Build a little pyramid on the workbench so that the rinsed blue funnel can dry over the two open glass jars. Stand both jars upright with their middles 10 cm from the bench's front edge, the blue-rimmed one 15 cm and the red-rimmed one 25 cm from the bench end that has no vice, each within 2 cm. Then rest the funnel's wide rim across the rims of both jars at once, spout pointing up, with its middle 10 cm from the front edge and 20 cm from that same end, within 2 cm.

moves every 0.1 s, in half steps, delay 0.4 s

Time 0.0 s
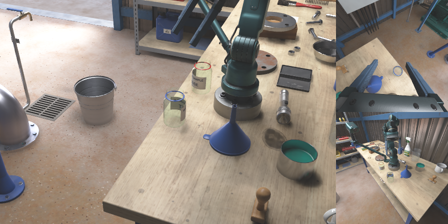C535 R509598469447579469455505589080

hold
R497506499499508498500
R496516500500518496500
R493528499501532493500
R492538497502546490500
R493548495502558490500
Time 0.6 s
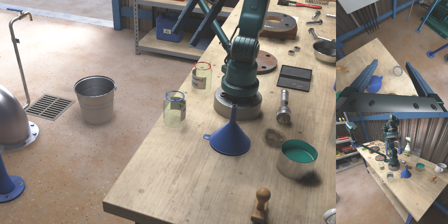C535 R509598468447579469455505589080

R496552495502566490500
R498556496503570492500
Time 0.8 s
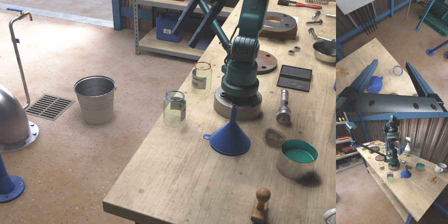C535 R509599468447580471458505591080

R503560496504574494500
R507564496503578496500
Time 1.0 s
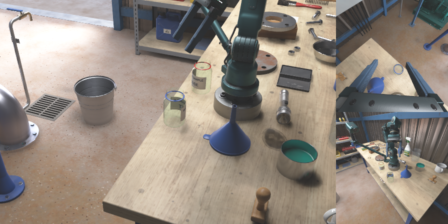C535 R508602468446582480473506596080

R512566497504580498500
R514568497504582498500
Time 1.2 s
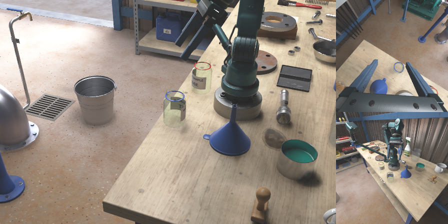C535 R508607468446584492493506600080

R518570496503580496500
R520572499501576497500
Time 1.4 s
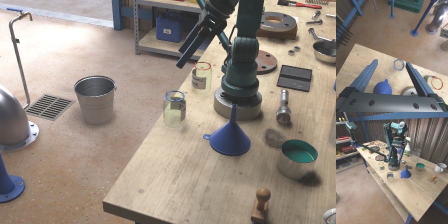C535 R508612467447585505515504599080

R517572503501568497500
R510562506502552499500
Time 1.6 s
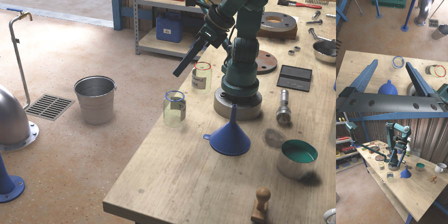C535 R509618467450585518538502592080

R500550509500532500500
R496534511
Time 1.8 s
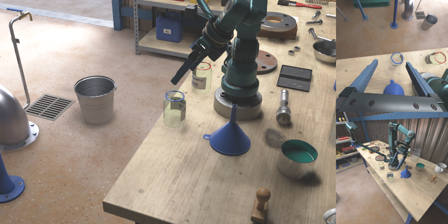C535 R510623467455585528554501584080

hold
hold
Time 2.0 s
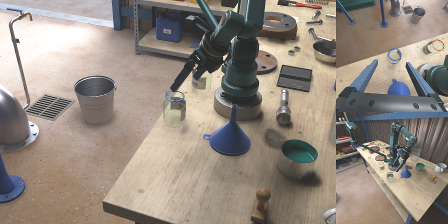C535 R512630467464585539574500568080

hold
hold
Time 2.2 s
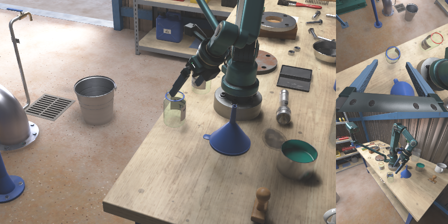C535 R512635468468585543580500561080

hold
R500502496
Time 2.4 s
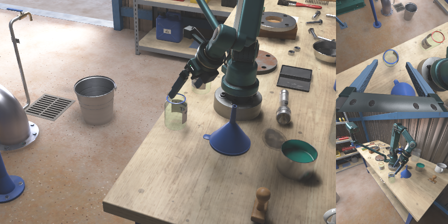C535 R512636469468585543580500560080

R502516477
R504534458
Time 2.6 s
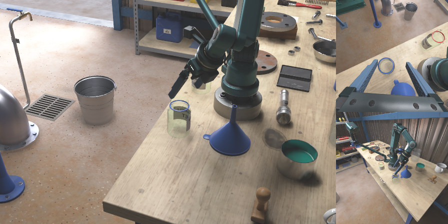C535 R511636469468585542580500560080

R494566465
R483588484
R476592510
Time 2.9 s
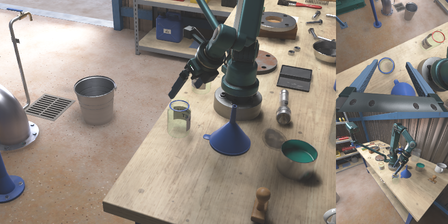C535 R511636468468585542580500560080

R476580523499500498500
R481560525
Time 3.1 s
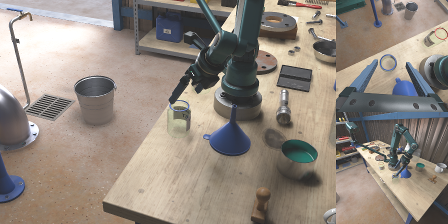C535 R512638466468585542580500560080

R486542520
R493524512
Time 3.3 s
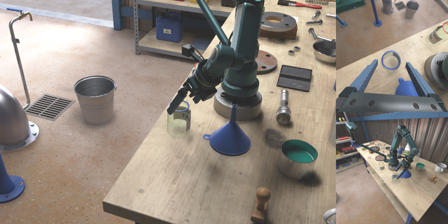C535 R510647463468584543580500560080

R496510506
hold
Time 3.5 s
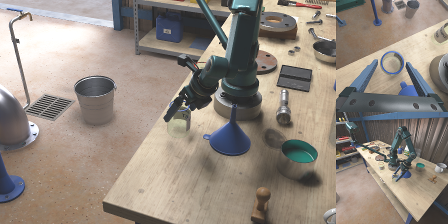C535 R508653465468585543580500560080

R500500500500500500460
R499500498500500500460
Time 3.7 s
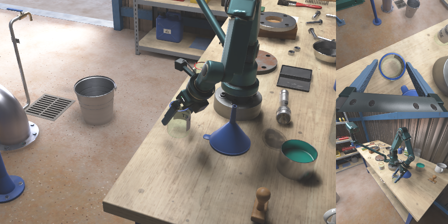C535 R507658467468585543580500560080

R500500500500500500460
R500500500500500500490
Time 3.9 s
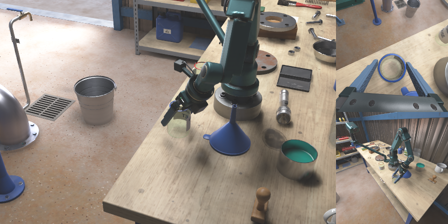C535 R507658468468585542580500560080

R500500500500500500490
R500500500500500500490
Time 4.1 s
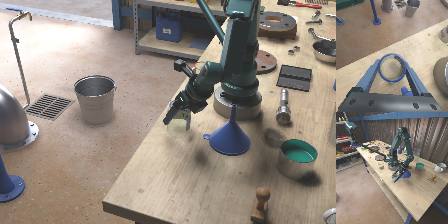C535 R507658468468585542580500560065

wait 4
R499476498
R498454496
R497444490500498500500
R498452487
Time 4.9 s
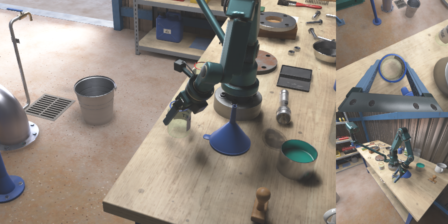C535 R507658468468585543580500560065

R499470489
R499486494500498500500
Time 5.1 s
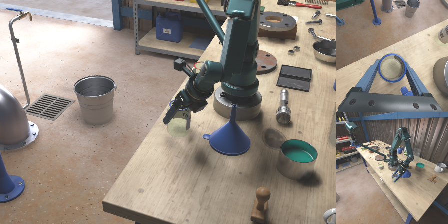C535 R506657468468585542580500560065

hold
hold
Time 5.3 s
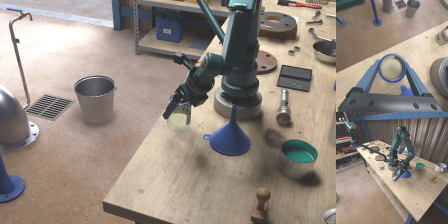C535 R506653467468585542580500560065

R492490475500488500500
R484482445500476500500
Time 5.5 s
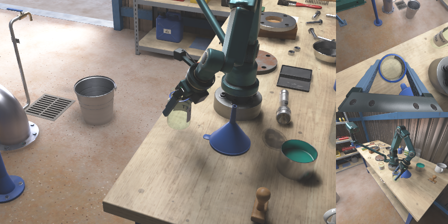C535 R506649466468585542579500561065

R473482409500458500500
R468492384500448500500
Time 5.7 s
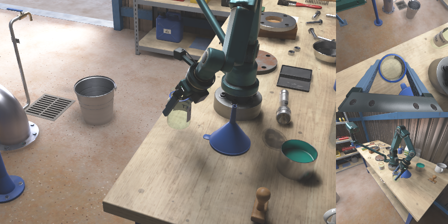C535 R506649466468585542579500561065

R465504370500440500500
R467514365500438500500
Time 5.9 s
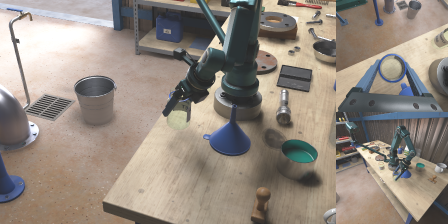C535 R505648464467585541577500564065

R470528375498444501500
R473540391498452501500
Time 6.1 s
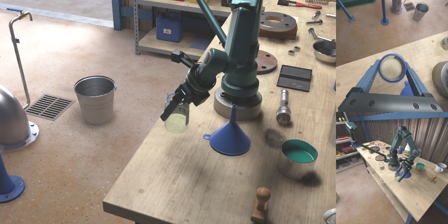C535 R504647458463585538571499570065

R482548427498470501500
R490548456
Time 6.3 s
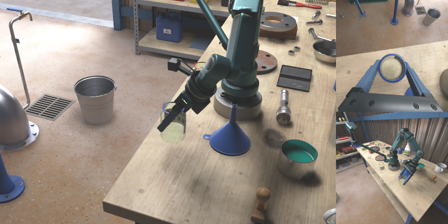C535 R501647447458585532559499581065

R497538481
R499528494
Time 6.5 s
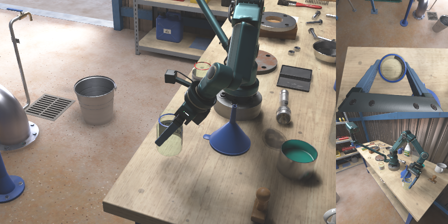C535 R498650434452585522541499591065

hold
R500508500
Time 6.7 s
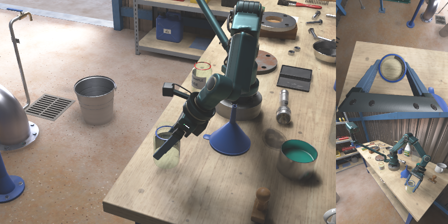C535 R496654428450585518532499595065

hold
hold
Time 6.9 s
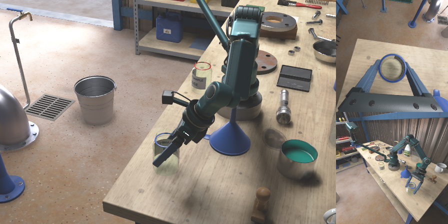C535 R496657426450585517532499595065

R500502500500500500515
hold
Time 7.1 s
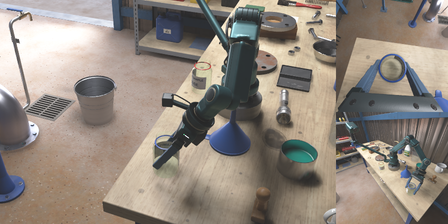C535 R496658426450585517531500595065

hold
hold
R503496501
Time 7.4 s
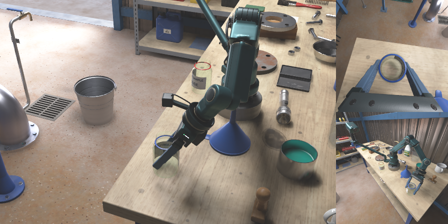C535 R496658426450585517531500595065

R508476498
R517450494
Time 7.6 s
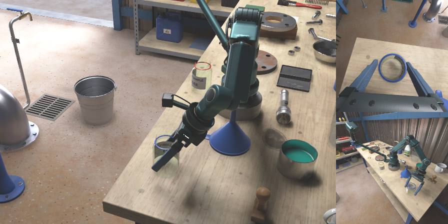C535 R496658426450585517531500595080

R526420489
R535400494500504500500
R537392522499520498500
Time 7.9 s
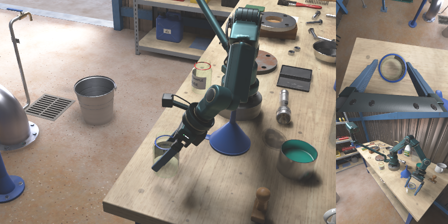C535 R496658426450585517531500595080

R536398556497542499500
R532418596496564497500
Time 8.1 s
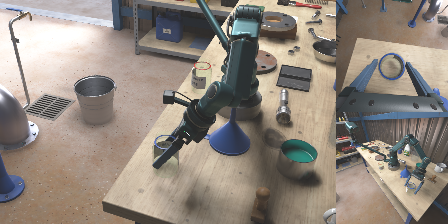C535 R497655426450585517531500595080

R526440621496580497500
R521460639498588496500
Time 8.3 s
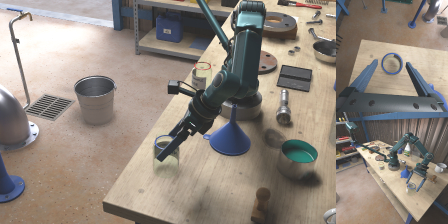C535 R500647425450585517532500595080

R518474645499592498500
R518482645499592498500
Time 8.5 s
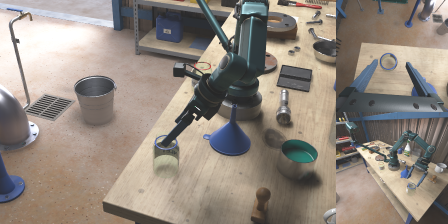C535 R503638429452585521540500591080

R518488645499592498500
R520492641499592498500
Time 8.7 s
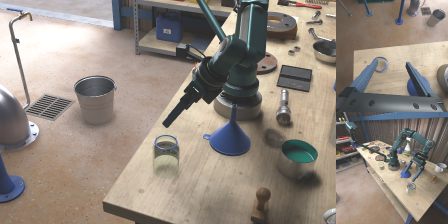C535 R505632438458586529559502581080

R521494639499592498500
R524496635499592498500
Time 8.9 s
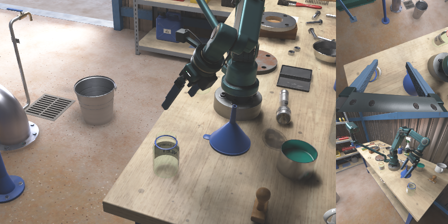C535 R507629450468587538578501563080

R527498632497592499500
R529502626498592501500
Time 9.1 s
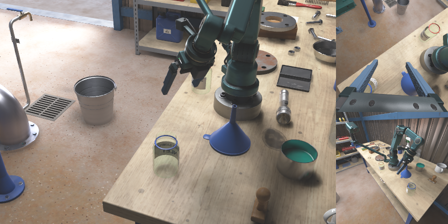C535 R508628459476587543589501546080

R530506624496592502500
R531510618497592504500
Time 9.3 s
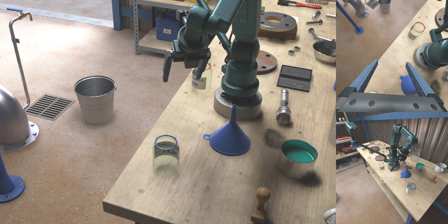C535 R510627471489588547598501521080

R533514613495592504500
R533520604496586506500
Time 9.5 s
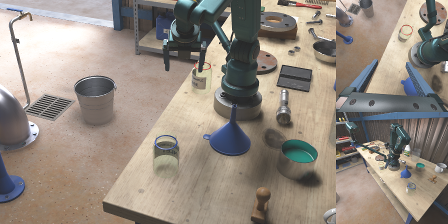C535 R512627485506588546599500487080

R533526591496576506500
R528532566500552504500
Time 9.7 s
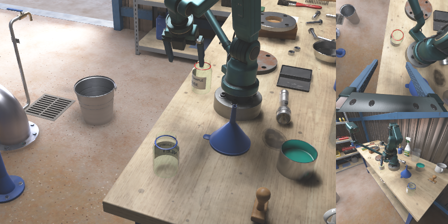C535 R515627496518589542592500461080

R521536543501530502500
R512528521
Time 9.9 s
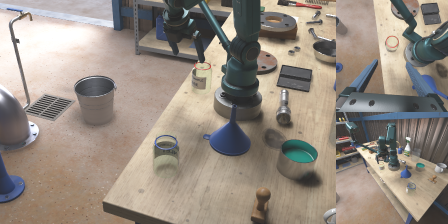C535 R517628505527590534579499438080

hold
hold
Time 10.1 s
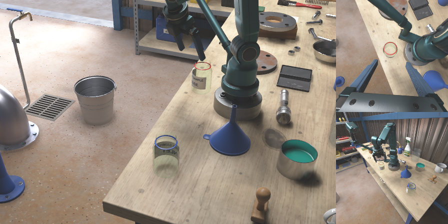C535 R520630514533591525562499421080

hold
hold
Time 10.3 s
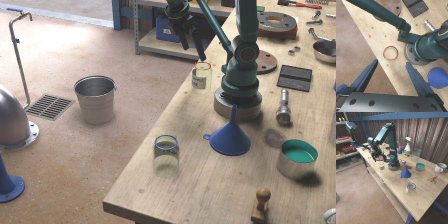C535 R522633518535591521552499415080

R508524507
R518550514
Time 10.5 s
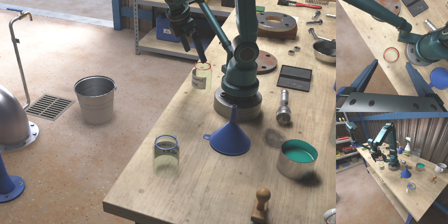C535 R523635519535591520551500414080

R530580521
R536592523
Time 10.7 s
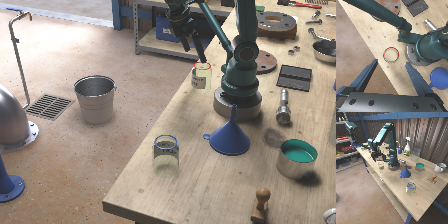C535 R523635519535591521551500414080

R535590521
R529576517
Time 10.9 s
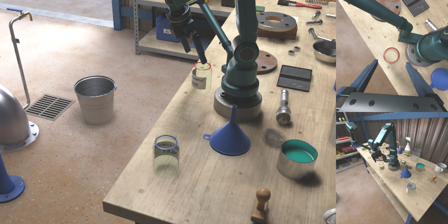C535 R523637519535591521551500414080

R521556512
R515540508
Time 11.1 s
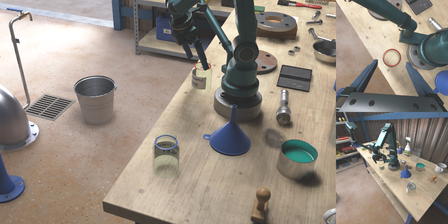C535 R525642521535591521551500414080

R509522505
R504510503
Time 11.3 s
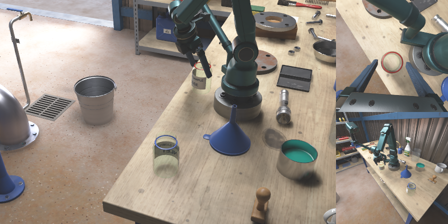C535 R529652523536591521551500414080

hold
R500500500500500500460
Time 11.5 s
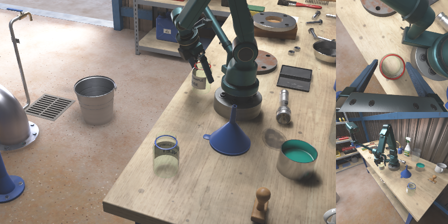C535 R531656524536591521551500414080

R500500500500500500460
R500500500500500500460
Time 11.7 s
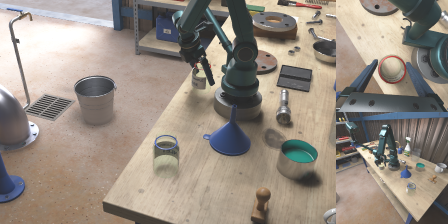C535 R532658525536591521551500414080

R500500500500500500490
R500500500500500500490
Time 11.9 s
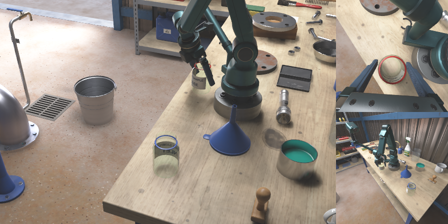C535 R532658525535591521551500414080

R500500500500500500490
hold
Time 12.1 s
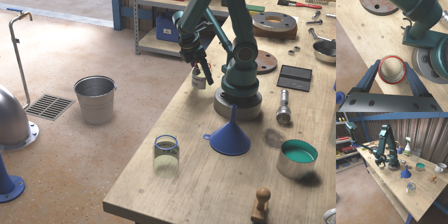C535 R532658525535591521551500414065

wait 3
R500478500
R499458498
R496448493500498500500
R497454490500496500500
R497470490
hold
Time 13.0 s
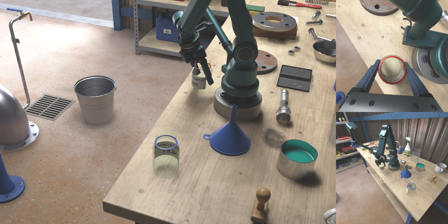C535 R532658525535591521551500414065

hold
hold
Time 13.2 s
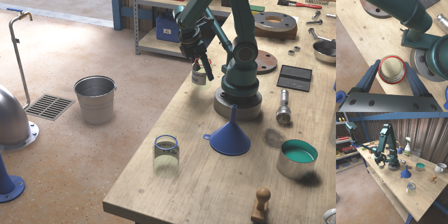C535 R532653524535591521551500414065

hold
R491486487500484500500
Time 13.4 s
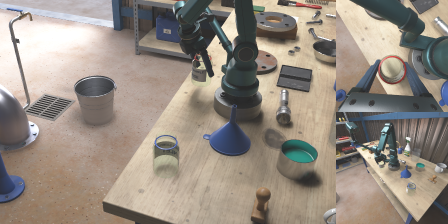C535 R531650523535591521552500415065

R483474470500466500500
R471468450500444500500
R466472436500430500500
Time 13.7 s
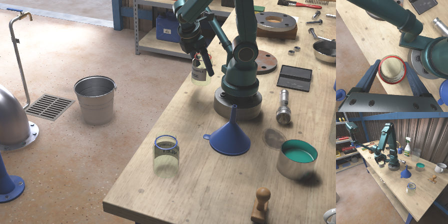C535 R531649523535591521552500415065

R462482427500420500500
R460488424499416498500
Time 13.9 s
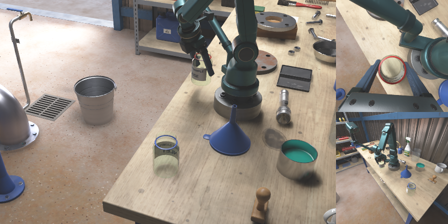C535 R531649523535591522554500416065

R461494421497416499500
R462496418497416499500
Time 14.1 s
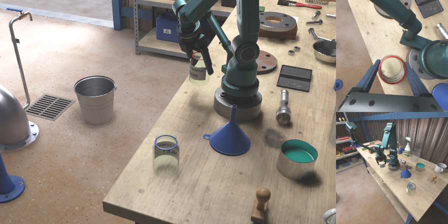C535 R528646518529591529569500428065

R463500416497416499500
R463502411500416500500
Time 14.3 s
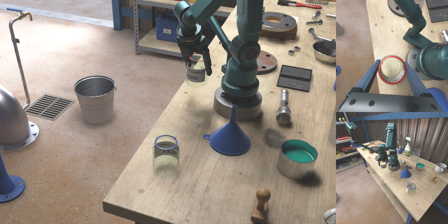C535 R525644511522591536584501446065

R464504409500414500500
R467506405498414501500
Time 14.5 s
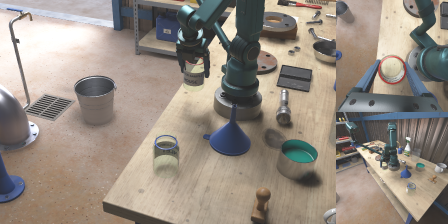C535 R521643505513591540595500469065

R468508404497414499500
R470508403497414499500
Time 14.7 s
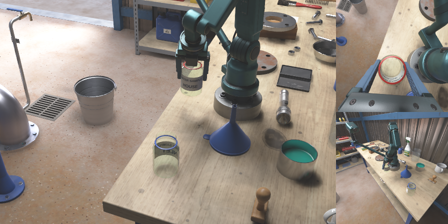C535 R518643498503591541600500493065

R473510400499414498500
R475512399499414498500
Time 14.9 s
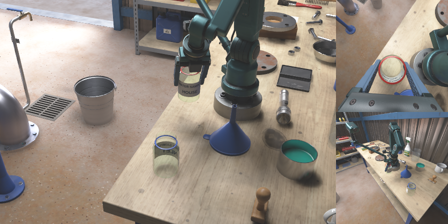C535 R515644490492591541598500518065

R476518396500414500500
R478522397498416501500
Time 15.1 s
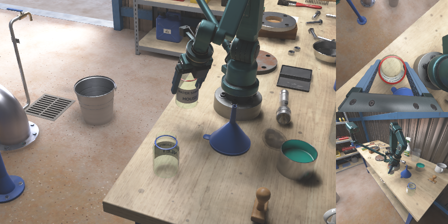C535 R513644482482591537591500542065

R482532400498422501500
R485542410497432499500
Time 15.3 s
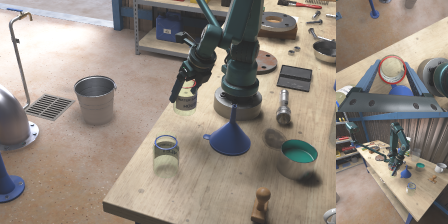C535 R510645473474591532577500564065

R488548435499454498500
R492550461
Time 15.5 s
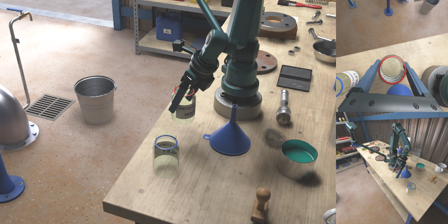C535 R508647464467591525559499581065

R497540484
R500528496
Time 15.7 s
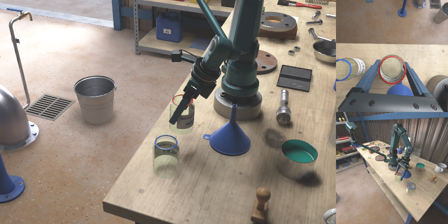C535 R507649456462591516539500592065

R502516499
R500506500
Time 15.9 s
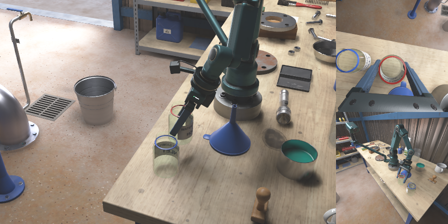C535 R506654450460591511526500597065

hold
hold
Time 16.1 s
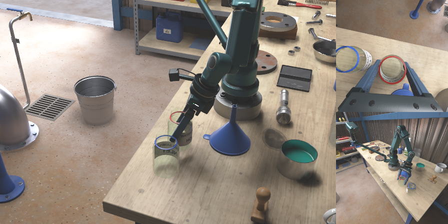C535 R506657449460591510524500597065

R500502500500500500515
hold
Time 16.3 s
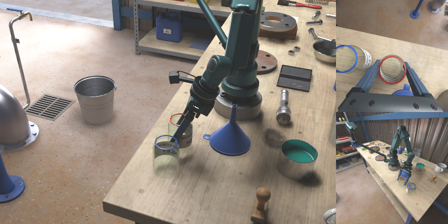C535 R506658449460591510524500597065

hold
hold
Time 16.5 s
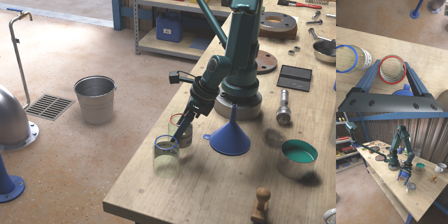C535 R506658449460591510524500597065

R500496500
R504476498
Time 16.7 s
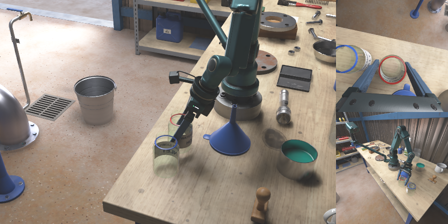C535 R506658449460591510524500597080

R512452497
R520422495
R529402495499502498500
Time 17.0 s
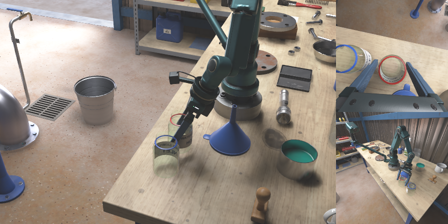C535 R506659449460591510524500597080

R542400499484510486500
R555410508468518471500
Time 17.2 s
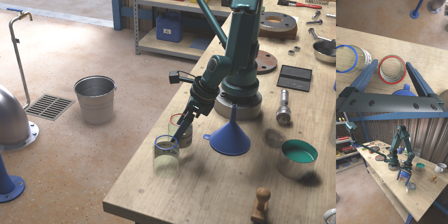C535 R506658449460591510525500597080

R563434516455528458500
R569452522448536450460
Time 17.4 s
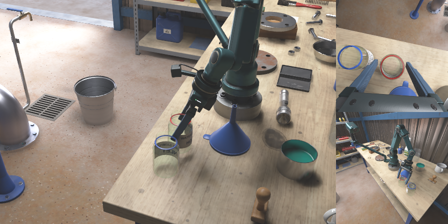C535 R507652449460591510525500597080

R571468523450540444460
R573478526455544440460
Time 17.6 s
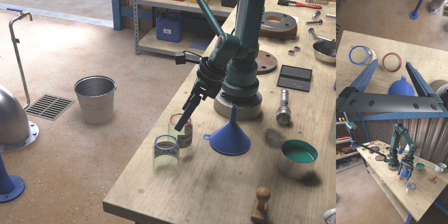C535 R510643448462592508526502597080

R576484527462544436488
R579488528467544434500
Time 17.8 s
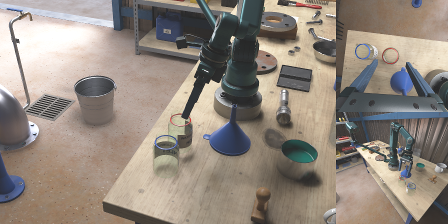C535 R514637449470595502531508595080

R574494524475540436500
R567500518481534443500
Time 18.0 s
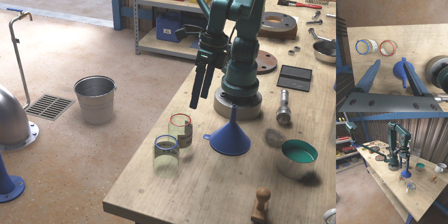C535 R520634451484598489543517589066

R551512508488524457500
R535520498494514474500
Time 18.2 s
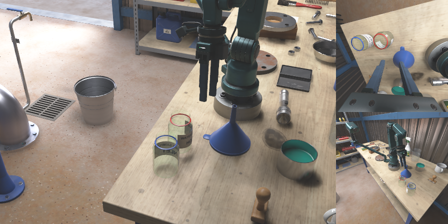C535 R528632454503597474561518577040

R518518496
hold
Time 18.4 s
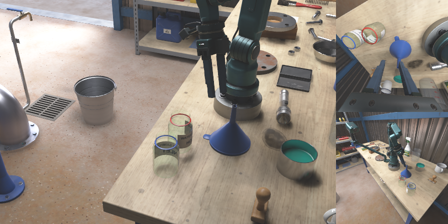C535 R533631456514593467570514570038

hold
hold
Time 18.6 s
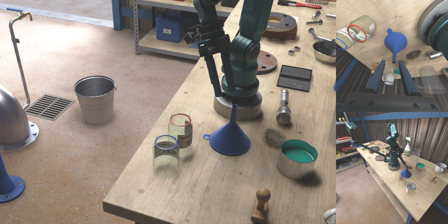C535 R539631458528587459579504561038

R507526488
R516550474500500500494
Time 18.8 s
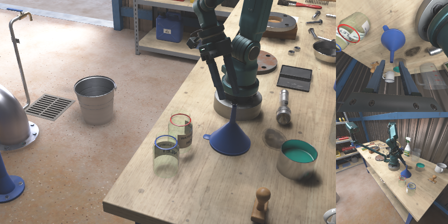C535 R541633457530585457581501559038

R523568466
R523566466500500500494
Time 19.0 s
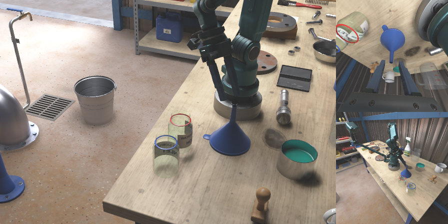C535 R542634457531585457581500559038

R520556472
R514542480
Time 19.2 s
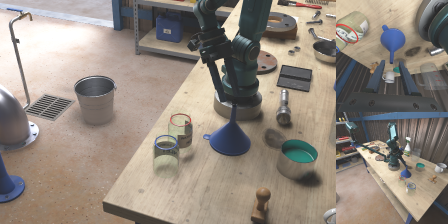C535 R542636456531585457581500559038

R508524489
hold
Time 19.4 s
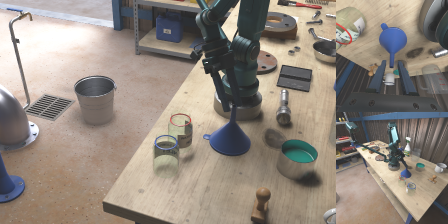C535 R544640454531585457581500559032

hold
R500502500500500500494
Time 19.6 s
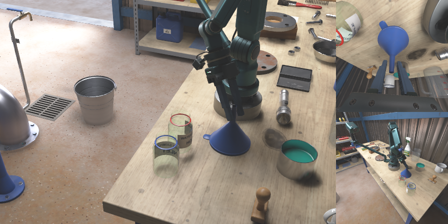C535 R546646451531585458581500559028

hold
R500500500500500500494
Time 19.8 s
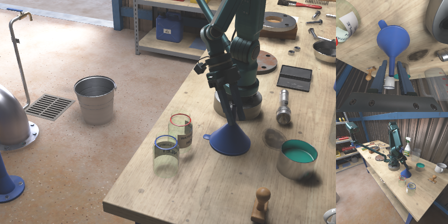C535 R547649450531585457581500559028

R500500500500500500494
R500500500500500500494
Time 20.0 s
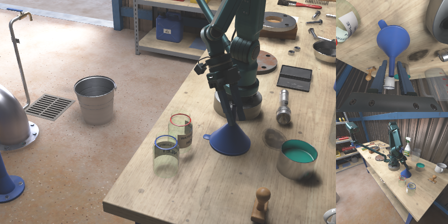C535 R547649450531585457581500559028

R500500500
R500500500500500500494
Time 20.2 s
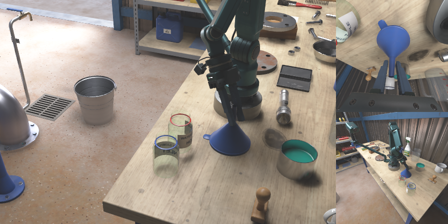C535 R547649450531585457581500559018

hold
hold
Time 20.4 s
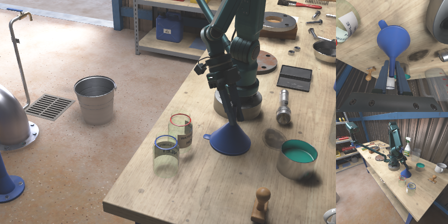C535 R547649450531585457581500559017

R499478498
R497458499
R494436496500502500500
R490430494500506500500
R491436491500508500500
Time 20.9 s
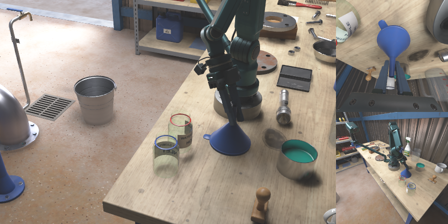C535 R547649450531585457581500559017

R493452490500508500500
R496472493
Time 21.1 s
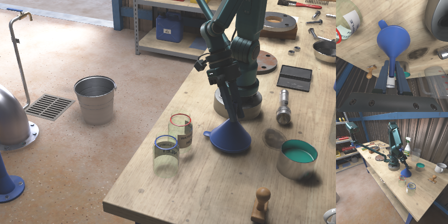C535 R546645449531585457581500559017

hold
hold
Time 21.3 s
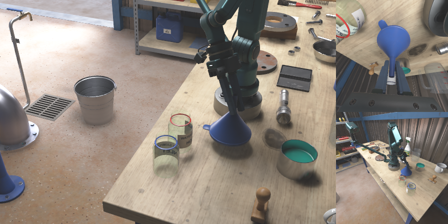C535 R546638449530585457582500557017

hold
R496474493500508500500
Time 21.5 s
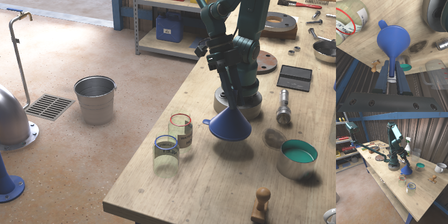C535 R545635448529585456583500556017

R490444485500518500500
R471414472500536500500
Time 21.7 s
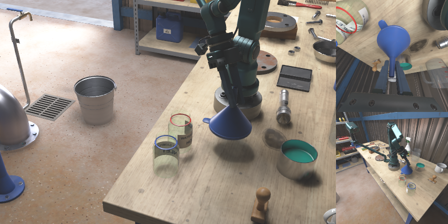C535 R545634448529585456583500555017

R450402462500550500500
R418412456500564500500
R393432455498574501500
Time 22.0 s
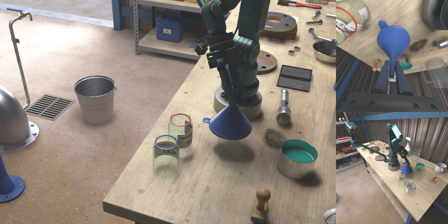C535 R545634448529585456583500555017

R370458457497576499500
R361480461497574499500
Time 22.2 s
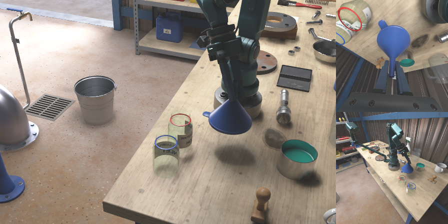C535 R544628446526585455587500550017

R364504464498564501500
R379524471499554503500
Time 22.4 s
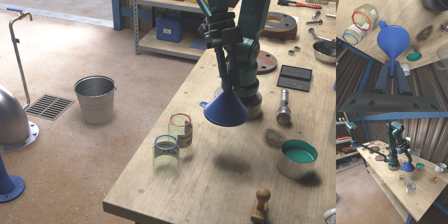C535 R537618442516585451595500532017

R412542479501536502500
R447550488
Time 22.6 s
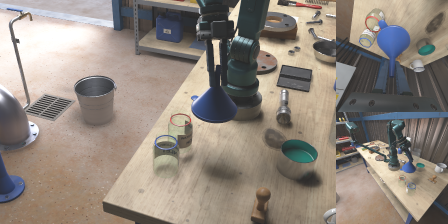C535 R527613438505585448600500509017

R477544494
R493532499
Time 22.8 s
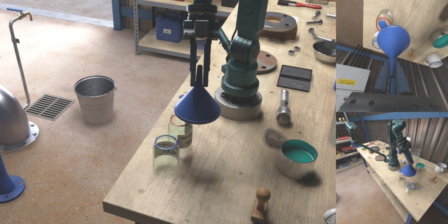C535 R515613435495585448599499489017

R498518501
hold
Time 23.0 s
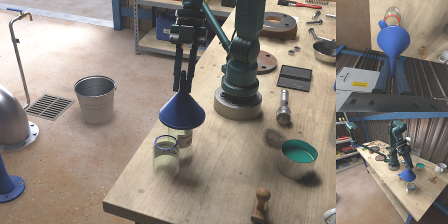C535 R508615433489585449598500479017

hold
R500502500500500500500
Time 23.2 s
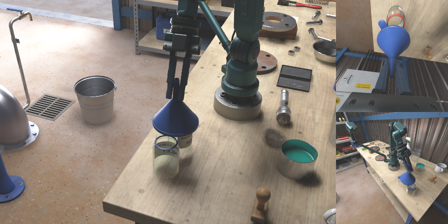C535 R504620432486585449597500474017

hold
R502502499500500500540
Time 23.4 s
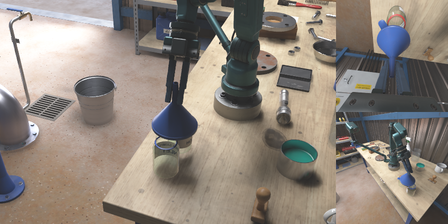C535 R503622432486585450597500474017

R502502499500500500540
R500502500500500500540
R500500500500500500524
hold
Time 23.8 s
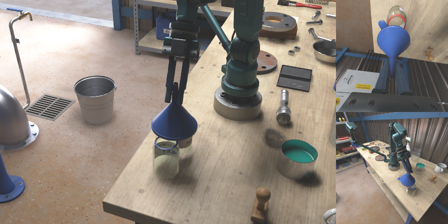C535 R503622432486585449597500474017

R500500500
R501496502
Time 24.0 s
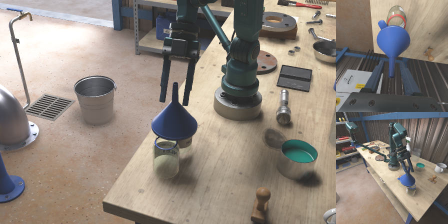C535 R503622432486585449596500474056

R503480510
R505456520
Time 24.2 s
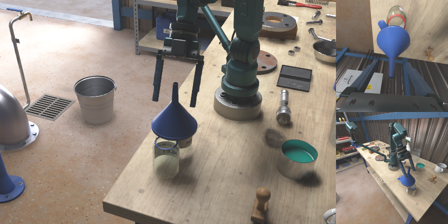C535 R503622432486585449596500474080

R506430530
R510410538
R511406541
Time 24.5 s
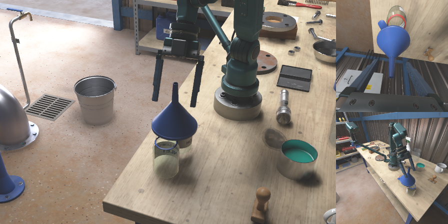C535 R503622432486585449596500474080

R510410539
R509428531
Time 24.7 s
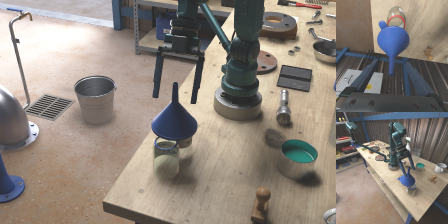C535 R504619433486585449596500474080

R507446523
R504470513
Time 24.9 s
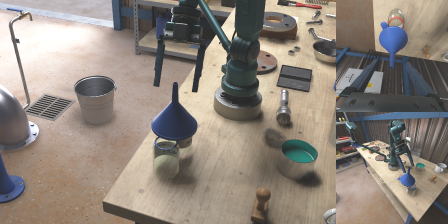C535 R504612436486585449596500474080

hold
hold
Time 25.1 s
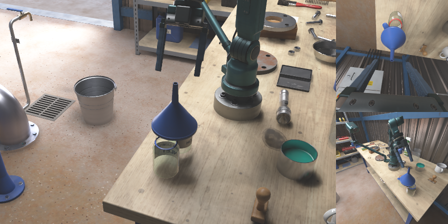C535 R505604440486585449596500474080

hold
hold
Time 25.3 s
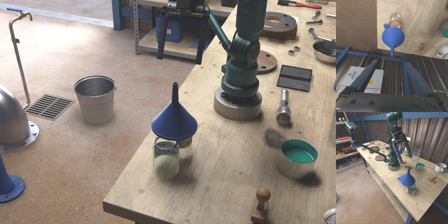C535 R506600442486585449596500474080

hold
hold
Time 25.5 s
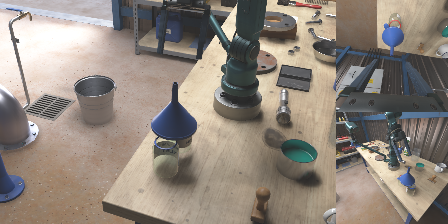C535 R506597443486585449596500474080

hold
hold
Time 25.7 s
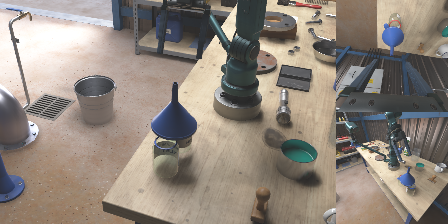C535 R506597443486585449596500474080

hold
hold
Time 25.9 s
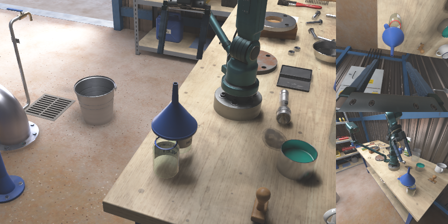C535 R506597443486585449596500474080

hold
hold
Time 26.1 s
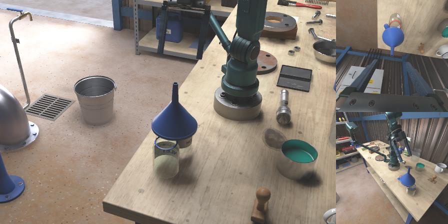C535 R506597443486585449596500474080

hold
hold
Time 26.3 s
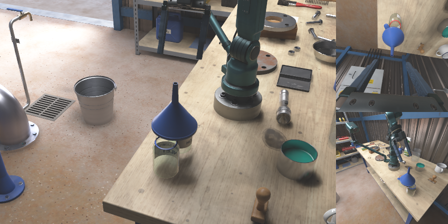C535 R506597443486585449596500474080

done
